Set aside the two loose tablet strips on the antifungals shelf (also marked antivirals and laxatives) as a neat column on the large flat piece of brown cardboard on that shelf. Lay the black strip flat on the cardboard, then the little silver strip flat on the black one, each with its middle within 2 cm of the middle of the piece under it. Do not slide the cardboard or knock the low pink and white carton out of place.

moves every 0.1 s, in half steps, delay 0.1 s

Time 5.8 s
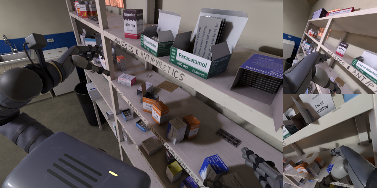C536 R543581288462543582587486547096t515488623i521606624m504606625r487607622l472604602e584615192 L465549359582534546536531412096t515512623i521394624m504394625r487393622l472396602e376590340

hold
Lm500502500
Li498500500m500519499r500511501l500502501
Li496500500m500544485r500542494l502524507
Li495500500m502555462r502564467l506554496
Lm502542456r503552448l507562468
Li498500500m502518468l504538454
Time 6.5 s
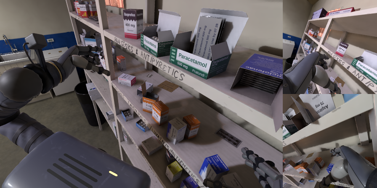C536 R543581288462543582587486547096t515488623i521606624m504606625r487607622l472604602e584615192 L465549359582534546536531412076t515512623i517395624m505447600r488449604l476436606e376590340

Ll502512463
Lm500501494l500500484
Lt500499500i500501500m500500496r500499495l501500494
L494502501500502500500t500491501i500509501
L486504499498506500500t500487501i500512501m500500498
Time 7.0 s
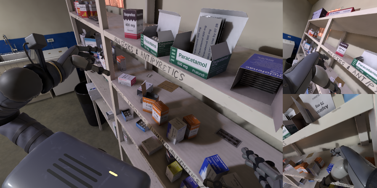C536 R543581288462543582587486547096t515488623i521606624m504606625r487607622l472604602e584615192 L465549359583534545535531412068t515510624i516398625m506456575r490460567l479461560e375591340

L480510498496514502500t500486499i499515495
L474514499494520503500t500488493i500514489
L464516502494526503500t500488486i500508492
L458518504492530505500t500495493i500504492
L452520507492534505500t500497494i500503494
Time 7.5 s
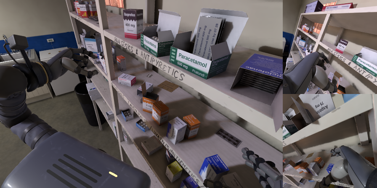C536 R543581288462543582587486547096t515488623i521606624m504606625r487607622l472604602e584615192 L457553359589538526516527405037t515489614i515417615m506456574r490460567l479461559e377604353

L449520509494536503500t500496496i500502499
L447518509496536500500t500492495i500504501m500500498r500500498l500499499e538562565
L449518509494536501500t500498499i500501500m501500500r500500499l500499500e540550554
L452518505496536502500t500498501i501504498m500500499r500500498l500500499e543536550
L458518502496536502500t500496501i501506497m500500497r500500497l500500497e549524551
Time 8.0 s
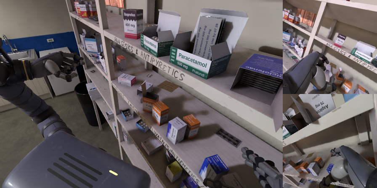C536 R543581288462543582587486547096t515488623i521606624m504606625r487607622l472604602e584615192 L443558360592539493483523404031t515485611i516422612m506456573r490460565l479461559e389619371

L472516499498532502500e547514546
L487510495500524502500t500503498i499496499m500500502r500500502l500500502e538504534
Re502500500 L497508492500520504500r500500502l500500502e507510505
Re502500500 L499508492500518504500r500500502e470526477
L507510485502524502500r500500501l500500501
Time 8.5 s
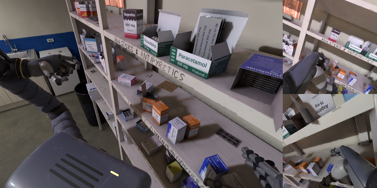C536 R544581289462543582587487547096t515488623i521606624m504606625r487607622l472604602e584615193 L439561358587541471460522411032t515486609i515420610m506456574r490460565l479461559e394623375

L520512476504532502500t500501500
L541514468504534502500
L563514464506536501500
L582514456510534503500
L592514451512532503500
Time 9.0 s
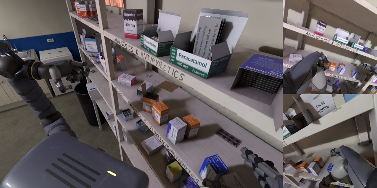C536 R543581289462543582587486547096t515488623i521606624m504606625r487607622l472604602e584615193 L449564349575544450437525427033t515486609i515420610m506456574r490460566l478461560e389628371

L595514446512530501500
L593514447510528499500
L593514449512526499500
L594516451512526497500
L596518450512524497500
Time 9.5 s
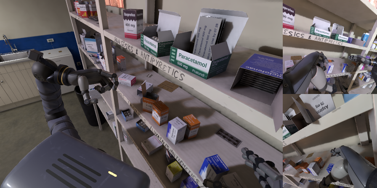C536 R543581288462543582587486547096t515488623i521606624m504606625r487607622l472604602e584615193 L475569333558551437419533452033t515486609i515420610m506456574r490460566l478461560e396623377

L596518450512524497500
L595518446512524495500
L595520446509524493500
L593522447509526493500e578464533
L591524447509526493500
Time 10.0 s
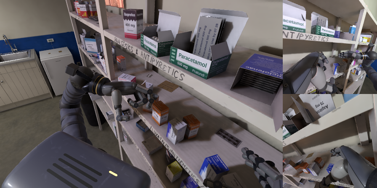C536 R543581288462543582587486547096t515488623i521606624m504606625r487607622l472604602e584615193 L498574320546555431412539473033t515486609i515420610m506456574r490460566l478461560e409616384

L589526445511528493500
L589528445509530493500
L578524452507528493500
L558520460506526495500
L537514472504520498500
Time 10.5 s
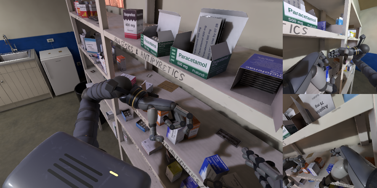C536 R544581288462543582587487547096t515488623i521606624m504606625r487607622l472604602e584615193 L520581305528560425411545503033t515486609i515420610m506456574r490460566l478461560e439609392

L520510482502514498500
L509504491502508498500
L504502496502504500500
L502502498500502500500
hold
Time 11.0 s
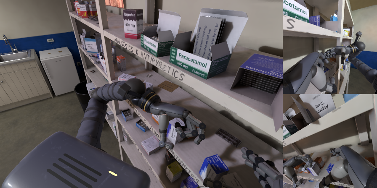C536 R543581288462543582587486547096t515488623i521606624m504606625r487607622l472604602e584615193 L523583302523561424412546511033t515486609i515420610m506456574r490460566l478461560e446610392

L502500500500500500500
hold
Le492492499
Le480484498
Le473476495
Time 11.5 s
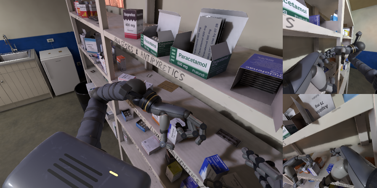C536 R544581288462543582587487547096t515488623i521606624m504606625r487607622l472604602e584615193 L524583302522561424412546511033t515486609i515420610m506456574r490460566l478461560e446609392

Le471472493
Le471470491
Le471470491
Le471470489
Le475474488
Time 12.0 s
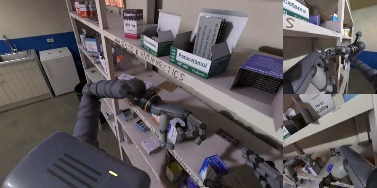C536 R543581288462543582587486547096t515488623i521606624m504606625r487607622l472604602e584615193 L524583302522561424412546511033t515486609i515420610m506456574r490460566l478461560e438602390

Le479476488
hold
hold
L500500500
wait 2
L511504505502498500500
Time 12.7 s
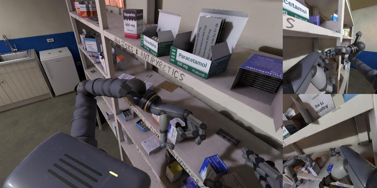C536 R543581288462543582587487547096t515488623i521606624m504606625r487607622l472604602e584615193 L524583302523561424412546511033t515486609i515420610m506456574r490460566l478461560e434597388

L523508510504494502500
L542512516506490501500e512478495
L556518523508484503500
L573524531511478507500
L584530538513474509500
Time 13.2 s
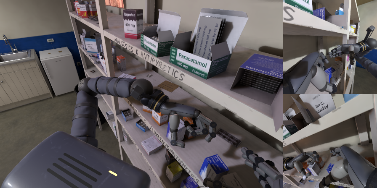C536 R543581288462543582587486547096t515488623i521606624m504606625r487607622l472604602e584615193 L534587307528565430410544505033t515486609i515420610m506456574r490460566l478461560e437593387

L586532542515472511500
L587534544515470513500e538448474
L581532544515470515500e537442468
L573530543518470516500
L564530540516470517500
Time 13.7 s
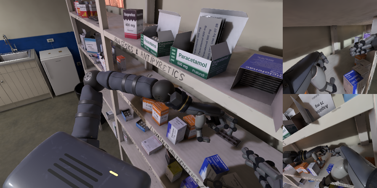C536 R543581288462543582587487547096t515488623i521606624m504606625r487607622l472604602e584615193 L559597320535579450406532485033t515486609i515420610m506456574r490460566l478461560e450579380

L558530537514470519500
L552526535514470519500
L545526532514470521500e544456455
L541528528512470523500e546460455
L535528525510472523500e548468457
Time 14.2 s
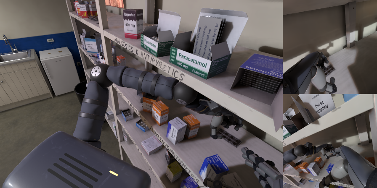C536 R543581289462543582587487547096t515488623i521606624m504606625r487607622l472604602e584615193 L571604329531589467408519465033t515486609i515420610m506456574r490460566l478461560e459570372

L530530523510472523500
L528530521510474523500
L522528518508476519500
L517526514504480518500
L511518511503484514500
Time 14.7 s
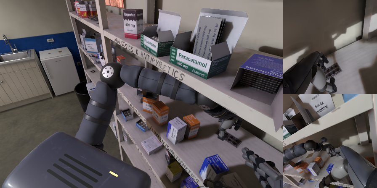C536 R544581288462543582587487547096t515488623i521606624m504606625r487607622l472604602e584615193 L578612335518596481417505445033t515486609i515420610m506456574r490460566l478461560e472564361

L507514507503490510500
L504510504503494506500
L502506502
L500502502500498502500
hold
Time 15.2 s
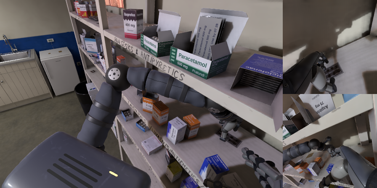C536 R543581288462543582587486547096t515488623i521606624m504606625r487607622l472604602e584615193 L580615336513598484421500439033t515486609i515420610m506456574r490460566l478461560e478564358

hold
hold
L500500498500500498500
L497500494
L497504494
L498508496
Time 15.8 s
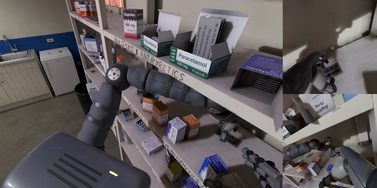C536 R543581288462543582587487547096t515488623i521606624m504606625r487607622l472604602e584615193 L580615336513598484421500439033t515486609i515420610m506456574r490460566l478461560e478564358

L500512500
L500512502
L500510500
L500510500
L500510500e500498496
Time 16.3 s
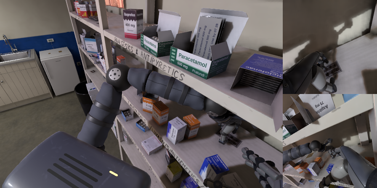C536 R544581288462543582587487547096t515488623i521606624m504606625r487607622l472604602e584615193 L580618336513598483421500439033t515486609i515420610m506456574r490460566l478461560e478564358

L500512500
L500512498
L500500500
hold
Lt499501501
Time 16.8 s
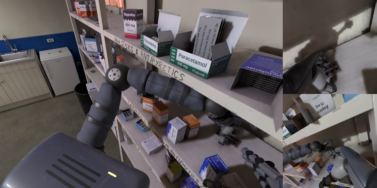C536 R543581288462543582587486547096t515488623i521606624m504606625r487607622l472604602e584615193 L580619336513598483421500439033t515486609i515419610m506456574r490460566l478461560e478564358

hold
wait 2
L500504500
L500506500t501497497i501504497
L500508500t501495497i501505497
Li501505498
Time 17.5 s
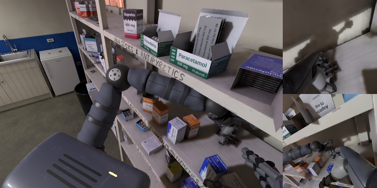C536 R543581288462543582587486547096t515488623i521606624m504606625r487607622l472604602e584615193 L580620336513598483421500438029t516484607i516423608m506456574r490460566l478461560e478564358

L500504500t501495500i501505500
L500504500t501495500i501505500
Li501505500
Lt499500500i500501500
Lt499498499i500504498m500500498r500499498l501500498
Lt499497499m500500497r500500497
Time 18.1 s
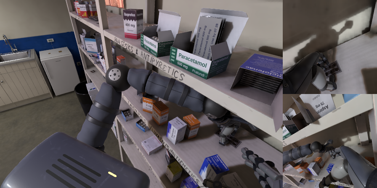C536 R543581288462543582587486547096t515488623i521606624m504606625r487607622l472604602e584615193 L579620336513598483421500438024t517481607i517427608m506456574r490460566l478461559e478564358

L500500502t500496499m500500497l501500497
L500494502i501505499m500500497r500500497
L500488502t500497499i501504499m500500497r500500497l500500498
L500484500t500499500i500503500m500500497r500500497l500500498
L500488500m500500497r500499498l500499498
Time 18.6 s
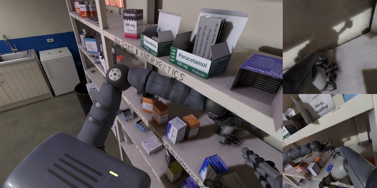C536 R544581289462543582587487547096t515488623i521606624m504606625r487607622l472604602e584615193 L580618336513598483421500439024t516480606i517427608m506456569r491460561l479461555e478564358

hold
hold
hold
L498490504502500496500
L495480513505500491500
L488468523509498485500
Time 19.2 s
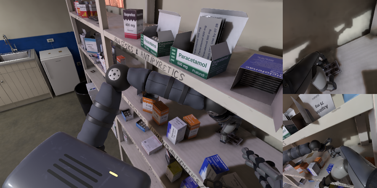C536 R544581288462543582587487547096t515488623i521606624m504606625r487607622l472604602e584615193 L580616337515598484421502439024t517480607i516427608m506456567r491459560l479460554e476563358

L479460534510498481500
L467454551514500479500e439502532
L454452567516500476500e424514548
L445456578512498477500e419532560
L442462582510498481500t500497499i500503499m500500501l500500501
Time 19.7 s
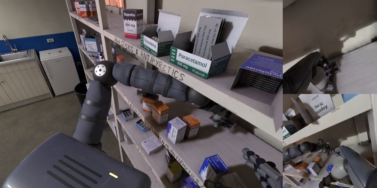C536 R544581288462543582587486547096t515488623i521606624m504606625r487607622l472604602e584615193 L574606348531595495424522439023t517480607i517428608m506456567r491459560l479460554e463564364

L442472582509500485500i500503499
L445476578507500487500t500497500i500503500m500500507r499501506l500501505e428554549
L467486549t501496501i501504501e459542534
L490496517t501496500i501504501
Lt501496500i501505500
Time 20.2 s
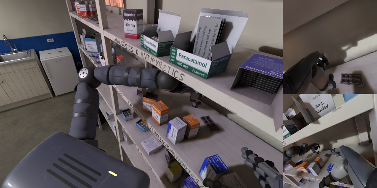C536 R543581289462543582587486547096t515488623i521606624m504606625r487607622l472604602e584615193 L560598368544590501428536440017t517476606i517433607m506456573r490460564l479461558e445575378

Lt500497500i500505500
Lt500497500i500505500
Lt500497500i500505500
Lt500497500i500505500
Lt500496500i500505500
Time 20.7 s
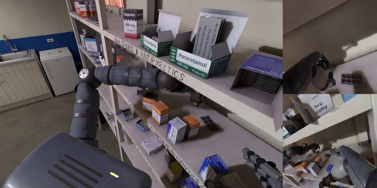C536 R544581288462543582587487547096t515488623i521606624m504606625r487607622l472604602e584615193 L561598367544590501428536441008t517471607i518440608m506456574r490460566l479461559e445575378

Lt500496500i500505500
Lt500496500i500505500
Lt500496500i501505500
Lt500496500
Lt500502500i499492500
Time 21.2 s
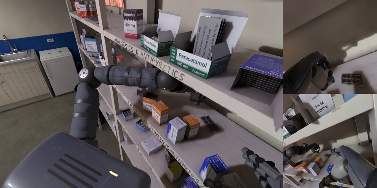C536 R544581288462543582587487547096t515488623i521606624m504606625r487607622l472604602e584615193 L561598368544590501428536440000t517465607i519447608m506456574r490460566l479461559e445575378

L504506498500502504500t500512499i498483499
L509512491501506506500t499519500i497477499
L518518482501510510500t498519503i497479502
L524520478502512516500
L527526471504516522500t499506502i499494502
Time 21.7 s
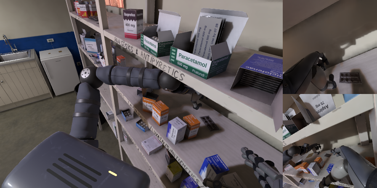C536 R543581289462543582587486547096t515488623i521606624m504606625r487607622l472604602e584615193 L562601366540592500424533444025t516481607i516426608m506456574r490460566l479461559e448575377

L529528467504518524500
L523528468506520523500
L517526470507520525500
L510526477509520525500
L506524481508520523500e535494487
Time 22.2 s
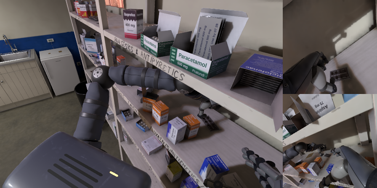C536 R544581288462543582587487547096t515488623i521606624m504606625r487607622l472604602e584615193 L568608358519598499410517459033t516486609i515420610m506456574r490460566l479461559e461573374

L503520488508518521500
L499514492508514517500
L500510496505510512500
L500508498505508508500
L498506500503504506500
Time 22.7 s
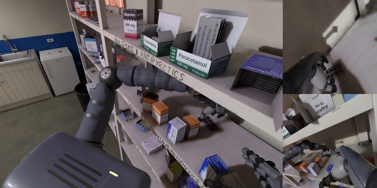C536 R543581288462543582587486547096t515488623i521606624m504606625r487607622l472604602e584615193 L568613355501600505404503473033t516486609i515420610m506456574r490460566l479461559e468572372

L498502500502502504500
hold
hold
hold
Le495488490
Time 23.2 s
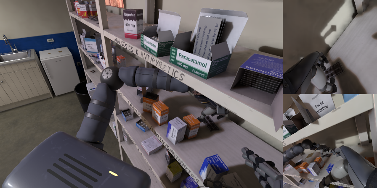C536 R543581288462543582587486547096t515488623i521606624m504606625r487607622l472604602e584615193 L568614355498600507403500476033t516486609i515420610m506456574r490460566l479461559e469572371

L500500500e492476481
Le492474479
hold
hold
hold
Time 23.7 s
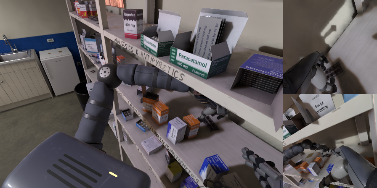C536 R543581288462543582587486547096t515488623i521606624m504606625r487607622l472604602e584615193 L568614354499600507403500476033t516486609i515420610m506456574r490460566l479461559e468568368

hold
L500502502496502500500
L498504502490506499500
L498508502488508497500
L498510502492504497500
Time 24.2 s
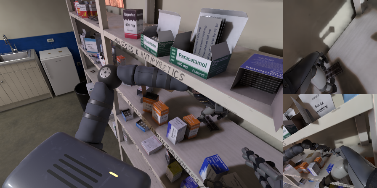C536 R544581288462543582587486547096t515488623i521606624m504606625r487607622l472604602e584615193 L568615355499600502402500478033t516486609i515420610m506456574r490460566l479461559e467570369

L498512500
L500512500
L500512498
L500510498
L500510500
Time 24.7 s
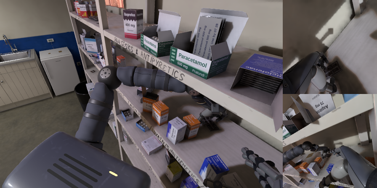C536 R543581288462543582587486547096t515488623i521606624m504606625r487607622l472604602e584615193 L568618355500600500402500479033t516486609i515420610m506456574r490460566l479461559e466572372

L500512502
L500512500
L500512500e500498498
L500500500
Li500500501
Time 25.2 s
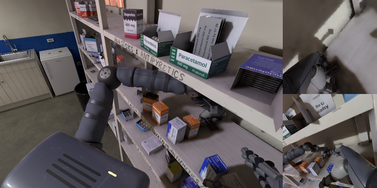C536 R543581288462543582587486547096t515488623i521606624m504606625r487607622l472604602e584615193 L568619355501600500402501479033t515486609i515419610m506456574r490460566l479461559e466572372

hold
hold
hold
hold
L500504500
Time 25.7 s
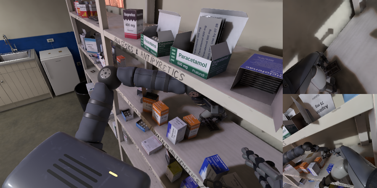C536 R543581288462543582587486547096t515488623i521606624m504606625r487607622l472604602e584615193 L568619355500600500402500479033t516486609i515420610m506456574r490460566l479461559e466572372

L500506500t501496497i501504497
Lt501495497i501505497
L500506502
L500504502t500495499i500505499
Lt500495500i500505500
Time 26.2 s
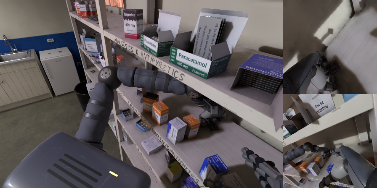C536 R543581288462543582587487547096t515488623i521606624m504606625r487607622l472604602e584615193 L568620355500600500402500479027t516482606i516425607m506456574r490460566l479461559e466572372

hold
Lt500501500i500501500
L500504500t500498499i501504499m500500498r500499498l500500498
Lm500500497r500500497
L500500500t500496499m500500497l501500497
L498494498m500500497r500500497
L500488498i500504499m500500497r500500497l501499498
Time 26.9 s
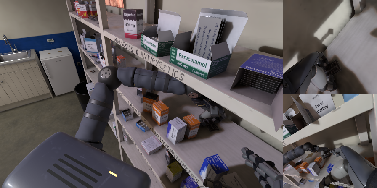C536 R543581288462543582587486547096t515488623i521606624m504606625r487607622l472604602e584615193 L568620355500600500402500479025t517481606i517426607m506456571r490460563l479461557e466572372

L500482500m500500497l501499498
Lm500500497r500500497l500500498
Lm500500497r500499497l500500498
L500498500
Lm500499498l500499498
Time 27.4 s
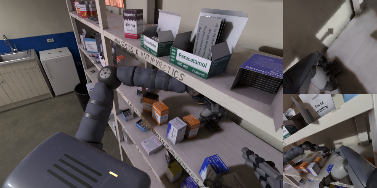C536 R543581288462543582587486547096t515488623i521606624m504606625r487607622l472604602e584615193 L568618355500600500402500479025t517480606i516426607m506456566r490460559l479460554e466572371

hold
Lr500499499
L498496502500500498500
L497490508501498494500
L496482517505496489500
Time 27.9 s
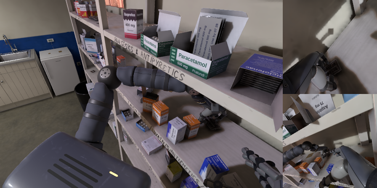C536 R544581288462543582587487547096t515488623i521606624m504606625r487607622l472604602e584615193 L568617355501600500402501479025t517480606i516426607m506455565r490458558l478459552e466572372

L492476523509492485500
L485470528512488479500
L477466530514486475500
L469466527516484474500e445504513
L462468522518482474500e448514519
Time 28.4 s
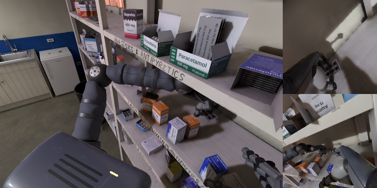C536 R544581288462543582587487547096t515488623i521606624m504606625r487607622l472604602e584615193 L565609362519598511407521471025t517480606i516426607m506455565r490458557l478459552e457570373

L455472516518480474500e450520521
L449472513518480474500e447516515
L439470516516478478500e449520513
L430468521516474482500e449526515
L429468535511476487500
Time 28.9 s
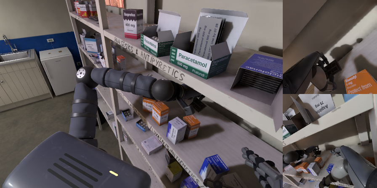C536 R544581288462543582587487547096t515488623i521606624m504606625r487607622l472604602e584615193 L550600369537587533423548458025t517480606i516426607m506455565r490458557l478459552e440577378

L437470556505480491500e454540521
L451478577498484498500
L467490594492488505500
L482498598489492507500
L489508597487494507500
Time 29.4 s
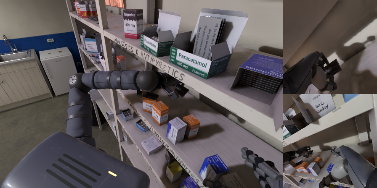C536 R543581288462543582587486547096t515488623i521606624m504606625r487607622l472604602e584615193 L538595387534587536430549448025t517480606i516426607m506455565r490458557l478459552e431585382

L495516595485496510500e495518509
L497522595483496510500e503512506
L499530593481496512500e513508507
L501540592479494514500
L502546586477492516500
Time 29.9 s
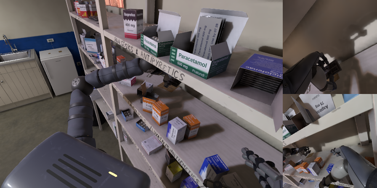C536 R543581288462543582587486547096t515488623i521606624m504606625r487607622l472604602e584615193 L537601412524595522428532438025t517480606i516426607m506455565r490458557l478459552e431590385

L504552580475490516500
L502550564475490516500
L500544542477492516500
L496534524483492514500
L497524512489492511500
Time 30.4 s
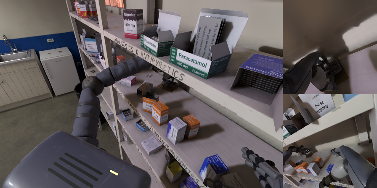C536 R544581289462543582587487547096t515488623i521606624m504606625r487607622l472604602e584615193 L537614428507600502431506428025t517480606i516426607m506455565r490458557l478459552e442591387

L498516504493494509500
L498512502
L498508502
L500506500
L500506500
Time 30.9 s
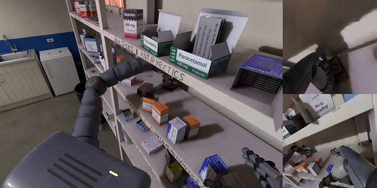C536 R543581288462543582587486547096t515488623i521606624m504606625r487607622l472604602e584615193 L536619430502600497433500426025t517480606i516426607m506455565r490458557l478459552e445591387

hold
L500502498t500498500i501502500
Lt501500500i500501500
Lt499502500i500498500
Lt498503501i499497500
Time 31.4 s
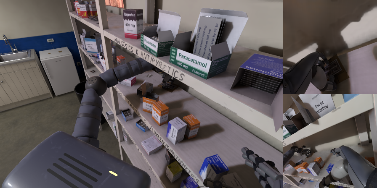C536 R543581288462543582587487547096t515488623i521606624m504606625r487607622l472604602e584615193 L537619429502600498433500426025t517481607i517426608m506455565r490458557l478459552e445592387

Lt499503501i499496500m500500501r500500501l500500501
Lt500502500m500501504r500502503
Lm500501507r500503504l501503503
L500500500m500501507r500501505l501502505
Lr500500504
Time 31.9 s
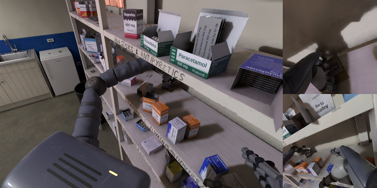C536 R543581288462543582587486547096t515488623i521606624m504606625r487607622l472604602e584615193 L536619430502600498433500426030t516484607i516422608m506456570r490461561l479461554e445591387

Lm500500503r500499503
Lr500500502l500500502
Lr500500502
Ll500500502
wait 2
L500496500e500492496
L500490500
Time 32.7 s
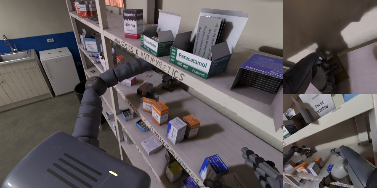C536 R543581288462543582587486547096t515488623i521606624m504606625r487607622l472604602e584615193 L536619430502600498433500426030t516484607i516422608m506456574r490460566l479461560e445592387

L500484500
L500482498
L498484500500494498500
L498488502502488496500
L496490502503480494500
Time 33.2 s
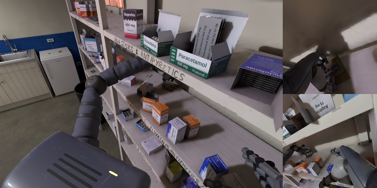C536 R543581288462543582587487547096t515488623i521606624m504606625r487607622l472604602e584615193 L536616430503600497434500425030t516484607i516422608m506456574r490460566l479461560e446589386

L492488505503474492500t500497500i500503500
L491486509503468490500t500498500i500502500l500500499
L489486511505464489500t500496499i500504499m500500497r500500498l501500498
L485486515507462491500t500499500i500501500m500501500r500499500l501500500e495486492
L482486520505464491500t500498499i500503499m500500499r500499499l500499500e497484492
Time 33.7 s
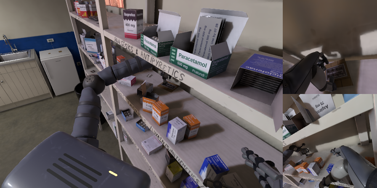C536 R543581288462543582587486547096t515488623i521606624m504606625r487607622l472604602e584615193 L535612432511599502456507411026t516482607i516424608m506456574r490460565l479461559e444588385

L478486524505464491500t501500500i500500501m500500502r500500501l500500501
L475490531505462491500
L473490535505462493500t500501500i500499500e506508503
L469492537503462494500
L468498539503462494500
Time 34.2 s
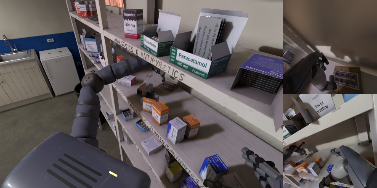C536 R543581288462543582587486547096t515488623i521606624m504606625r487607622l472604602e584615193 L528609440517598513493515401025t517481606i516426608m506456574r490460566l479461559e444587385

L468498539503462494500
L466498538501462494500
L466500538499464494500
L469504537499464492500
L471508535499462492500
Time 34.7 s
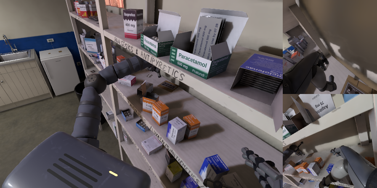C536 R543581288462543582587486547096t515488623i521606624m504606625r487607622l472604602e584615193 L520608450517597520525515404025t516481606i516425607m506456574r490460566l479461559e446587385

L473510533499462492500
L477512528497462492500
L480512522497464492500
L484514518497464490500
L487514515499464488500
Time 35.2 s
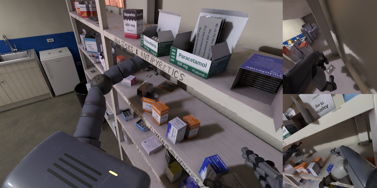C536 R543581288462543582587486547096t515488623i521606624m504606625r487607622l472604602e584615193 L513612459517596524560509421025t516481606i516425607m506456574r490460566l479461559e454588385

L489516513499464490500
L493514509499468490500
L495512507499472492500
L496510504499480494500
L498506502500486496500
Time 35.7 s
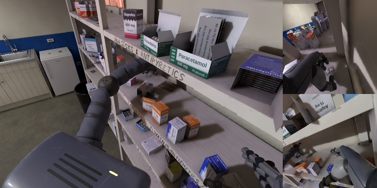C536 R543581288462543582587486547096t515488623i521606624m504606625r487607622l472604602e584615193 L511615462518594528581502442025t516481606i516425607m506456574r490460566l479461559e462590385

L496504500500492498500
L498502500500496498500
hold
L500500500500498500500
hold
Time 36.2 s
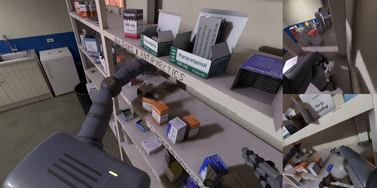C536 R543581288462543582587486547096t515488623i521606624m504606625r487607622l472604602e584615193 L510616463519594529584500446025t516481606i516425607m506456574r490460566l479461559e463591384

hold
L502504500
L504508500
L502510500
L500512500
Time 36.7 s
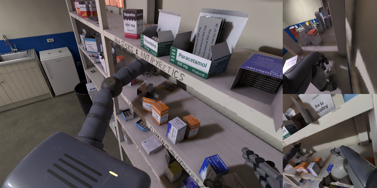C536 R543581288462543582587486547096t515488623i521606624m504606625r487607622l472604602e584615193 L511617463518594529585500447025t516481606i516425607m506456574r490460566l479461559e463591385

L500514500
L500512500
L500508500
L500506500
L500506500
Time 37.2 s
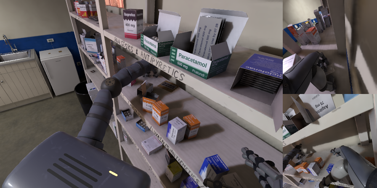C536 R543581288462543582587486547096t515488623i521606624m504606625r487607622l472604602e584615193 L511620463518594529585500447025t516481606i516425607m506456574r490460566l479461559e462592385

hold
Lt500497501i500504501
Lt500496501
L500506502t500496500i500504500
L500508502i501505500
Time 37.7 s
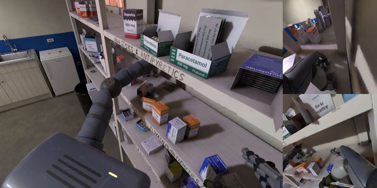C536 R543581288462543582587486547096t515488623i521606624m504606625r487607622l472604602e584615193 L511620462519594529585500447021t517478606i517429608m506456574r490460566l479461559e462593385

Li501505500
Lt500497500
Lt499496501i500504501
Li500504501
Lt499496500i500505500
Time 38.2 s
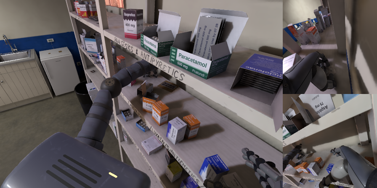C536 R543581288462543582587486547096t515488623i521606624m504606625r487607622l472604602e584615193 L511620462519594529585500447015t518476606i518435608m506456574r490460566l479461559e462593385

Lt499499499i500501499
Lt500497499i501503498m500500497r500499498l500499498
Lt500496499i501504498r500500497l501500497
Lm500500497
Lt499497499m500500497r500500497l500500498
Lm500500497r500500497l500500498
hold
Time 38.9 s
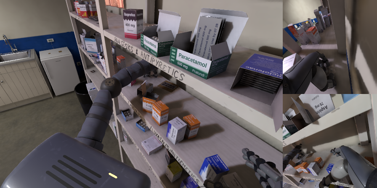C536 R543581288462543582587486547096t515488623i521606624m504606625r487607622l472604602e584615193 L511620462519594529585500447014t518474607i518434608m506456571r490460563l479461556e462593385

Lm500500497r500500497l500499498
hold
Lm500500497l500499498
L497504506r499499499
L497500506
L498492504m500499499r500499499l500499499
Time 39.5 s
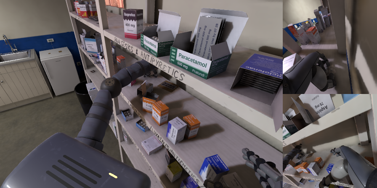C536 R543581288462543582587486547096t515488623i521606624m504606625r487607622l472604602e584615193 L511620462519594529585500447014t518474607i518434608m506456566r490460559l479460553e462593385

L500486500r500498499
L500488498t499499499i500504499m500500501r500499500l501500500
Lr500500501l501501501
Lm500500502r500500502l500501502
Lm500500502r500500502
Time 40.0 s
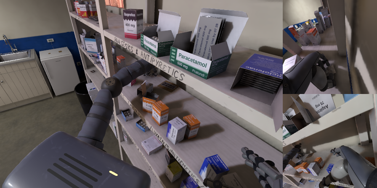C536 R543581288462543582587486547096t515488623i521606624m504606625r487607622l472604602e584615193 L511618463518594529585500447014t517474607i517434608m506456566r490458558l479460553e463592385

L500500502
L500496500500504502500
L502494496502510504500
L503488494502516504500
L503484492502522504500
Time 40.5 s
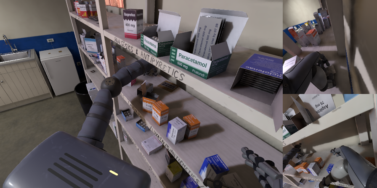C536 R544581289462543582587487547096t515488623i521606624m504606625r487607622l472604602e584615193 L511617462518594529582502443015t517475607i517434609m506456568r490458560l478460554e461591385

L505482491505528506500
L509482489507532507500
L511480487507534507500e460490500
L512480483507536505500e460490500
L514480481507536505500
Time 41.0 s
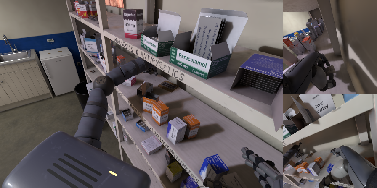C536 R543581289462543582587487547096t515488623i521606624m504606625r487607622l472604602e584615193 L513613460520594528565509425015t517475607i517434609m506456568r490458560l478460554e453590386

L516482478507536505500
L522484474506536503500
L523488472504536502500
L525488471504536502500
L527490469502536502500
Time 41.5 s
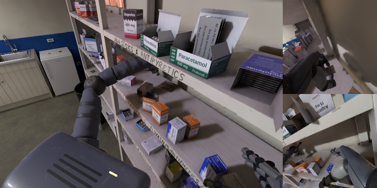C536 R543581288462543582587487547096t515488623i521606624m504606625r487607622l472604602e584615193 L519608453526593525533516407015t517475607i517434609m506456568r490458560l478460554e442591386

L527494465502536500500
L529496465500536498500e476504500
L527498465498538498500
L527500467498538500500
L527506469496536500500
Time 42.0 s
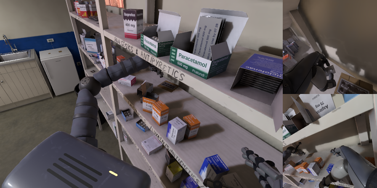C536 R543581288462543582587486547096t515488623i521606624m504606625r487607622l472604602e584615193 L526607444533593517503517402015t517475607i517434609m506456568r490458560l478460554e438592387

L527508469494536501500
L523510472494536501500
L522512476494536501500
L518514478492536501500
L516516480490534501500
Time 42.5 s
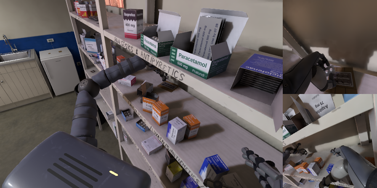C536 R543581288462543582587487547096t515488623i521606624m504606625r487607622l472604602e584615193 L533609436535594501470512405015t517475607i517434609m506456568r490458560l478460554e436595388

L515518485490534503500
L513520487490534503500
L511520489492532503500e510502501
L507518491494526505500e512500501
L505512493496520504500
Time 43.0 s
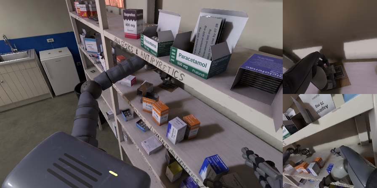C536 R543581289462543582587487547096t515488623i521606624m504606625r487607622l472604602e584615193 L537615430529594482440503420015t517475607i517434609m506456568r490458560l478460554e439598389

L505510493496516502500
L502508496
L500510500
L498510500
L498508500
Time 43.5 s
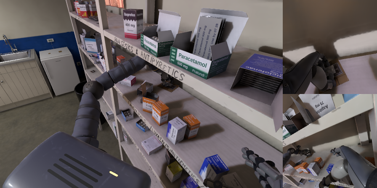C536 R543581288462543582587487547096t515488623i521606624m504606625r487607622l472604602e584615193 L538617429526594477433501426015t517475607i517434609m506456568r490458560l478460554e440599389

L500506500
Lt500499499i501503499
L500502498i500501500
Lt500501500i500499500
L500500500t500503500i500498500
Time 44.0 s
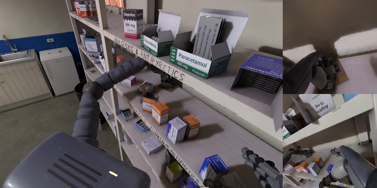C536 R543581288462543582587487547096t515488623i521606624m504606625r487607622l472604602e584615193 L537619429526594477433501426015t517474607i518434609m506456568r490458560l478460554e439600389

Lt499504500i499496499
Li499494499m500500502r500500502l500500502
Lm500500504r500502503l501501503
Li500498500m500500505r500502503
Lm500500504r500501503l501501503
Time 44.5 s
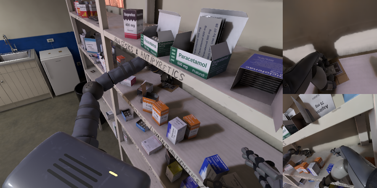C536 R543581288462543582587487547096t515488623i521606624m504606625r487607622l472604602e584615193 L537619429526594477433501426022t516478607i517428608m506456571r490459562l479460557e439600389

Ll500500502
Lr500500502l500500502
Lm500500501
Lr500500501
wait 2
L500494500
L500490500
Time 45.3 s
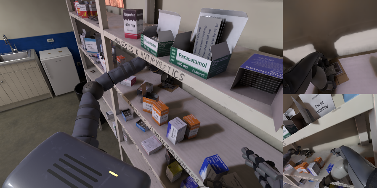C536 R543581288462543582587486547096t515488623i521606624m504606625r487607622l472604602e584615193 L537618429526594477433501426021t516479607i517428608m506456574r490460566l479461559e440599389

L500484498
L498480498
L491478491506500497500
L480474480512498495500
L462468466517494490500
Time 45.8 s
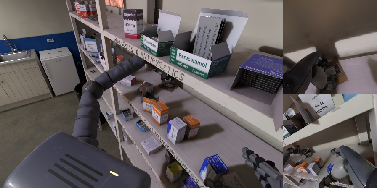C536 R544581289462543582587487547096t515488623i521606624m504606625r487607622l472604602e584615193 L536613427528594481433505426021t516479607i517428608m506456574r490460566l479461559e437599389

L447460455523492488500
L432454444527492487500
L422450439529490489500e418530484
L418450440527490491500
L418452442524490496500
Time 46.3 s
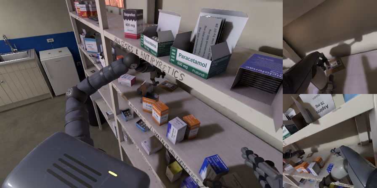C536 R543581288462543582587486547096t515488623i521606624m504606625r487607622l472604602e584615193 L520602416538592505441528424021t516479607i517428608m506456574r490460566l479461559e420605387

L417450448520488500500
L413450452518488502500t500503500i499496500
L411452454514488503500t498510506i498488508
L407454457513488505500t499514513i499487515
L404460461513486505500t499513515
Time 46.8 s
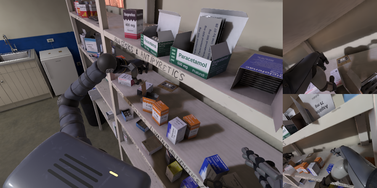C536 R543581288462543582587487547096t515488623i521606624m504606625r487607622l472604602e584615193 L497589403538589526450543425031t516484610i515420613m506456574r490460566l479461559e409612384

L402472465513484505500
L411490473513486505500i500497502
L422506482512488503500
L441514490510492501500t500501500
L459516496506496501500t500501500
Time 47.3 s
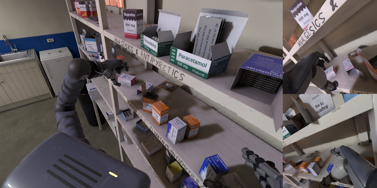C536 R543581288462543582587486547096t515488623i521606624m504606625r487607622l472604602e584615193 L473585397533585541459552425046t515495623i515411623m506456574r490460566l479461559e403619382

L478512498504498502500
Re500502500 L488506499e489510493
hold
L500502500
hold
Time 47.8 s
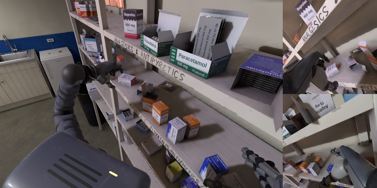C536 R543581288462543582587486547096t515488623i521606624m504606625r487607622l472604602e584615193 L468587396531584544460554426047t515495623i515411624m506456574r490460566l479461559e400624380

hold
hold
hold
hold
hold
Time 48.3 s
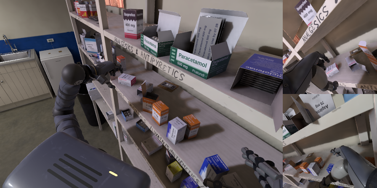C536 R543581288462543582587486547096t515488623i521606624m504606625r487607622l472604602e584615193 L468587397531584544460554426047t515495623i515411624m506456574r490460566l479461559e400624380

hold
hold
hold
hold
hold
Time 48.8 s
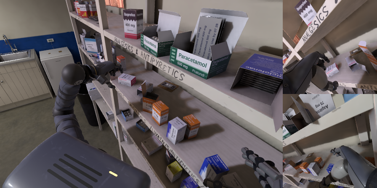C536 R543581288462543582587486547096t515488623i521606624m504606625r487607622l472604602e584615193 L468587397531584544460554426047t515495623i515411624m506456574r490460566l479461559e400624380

done
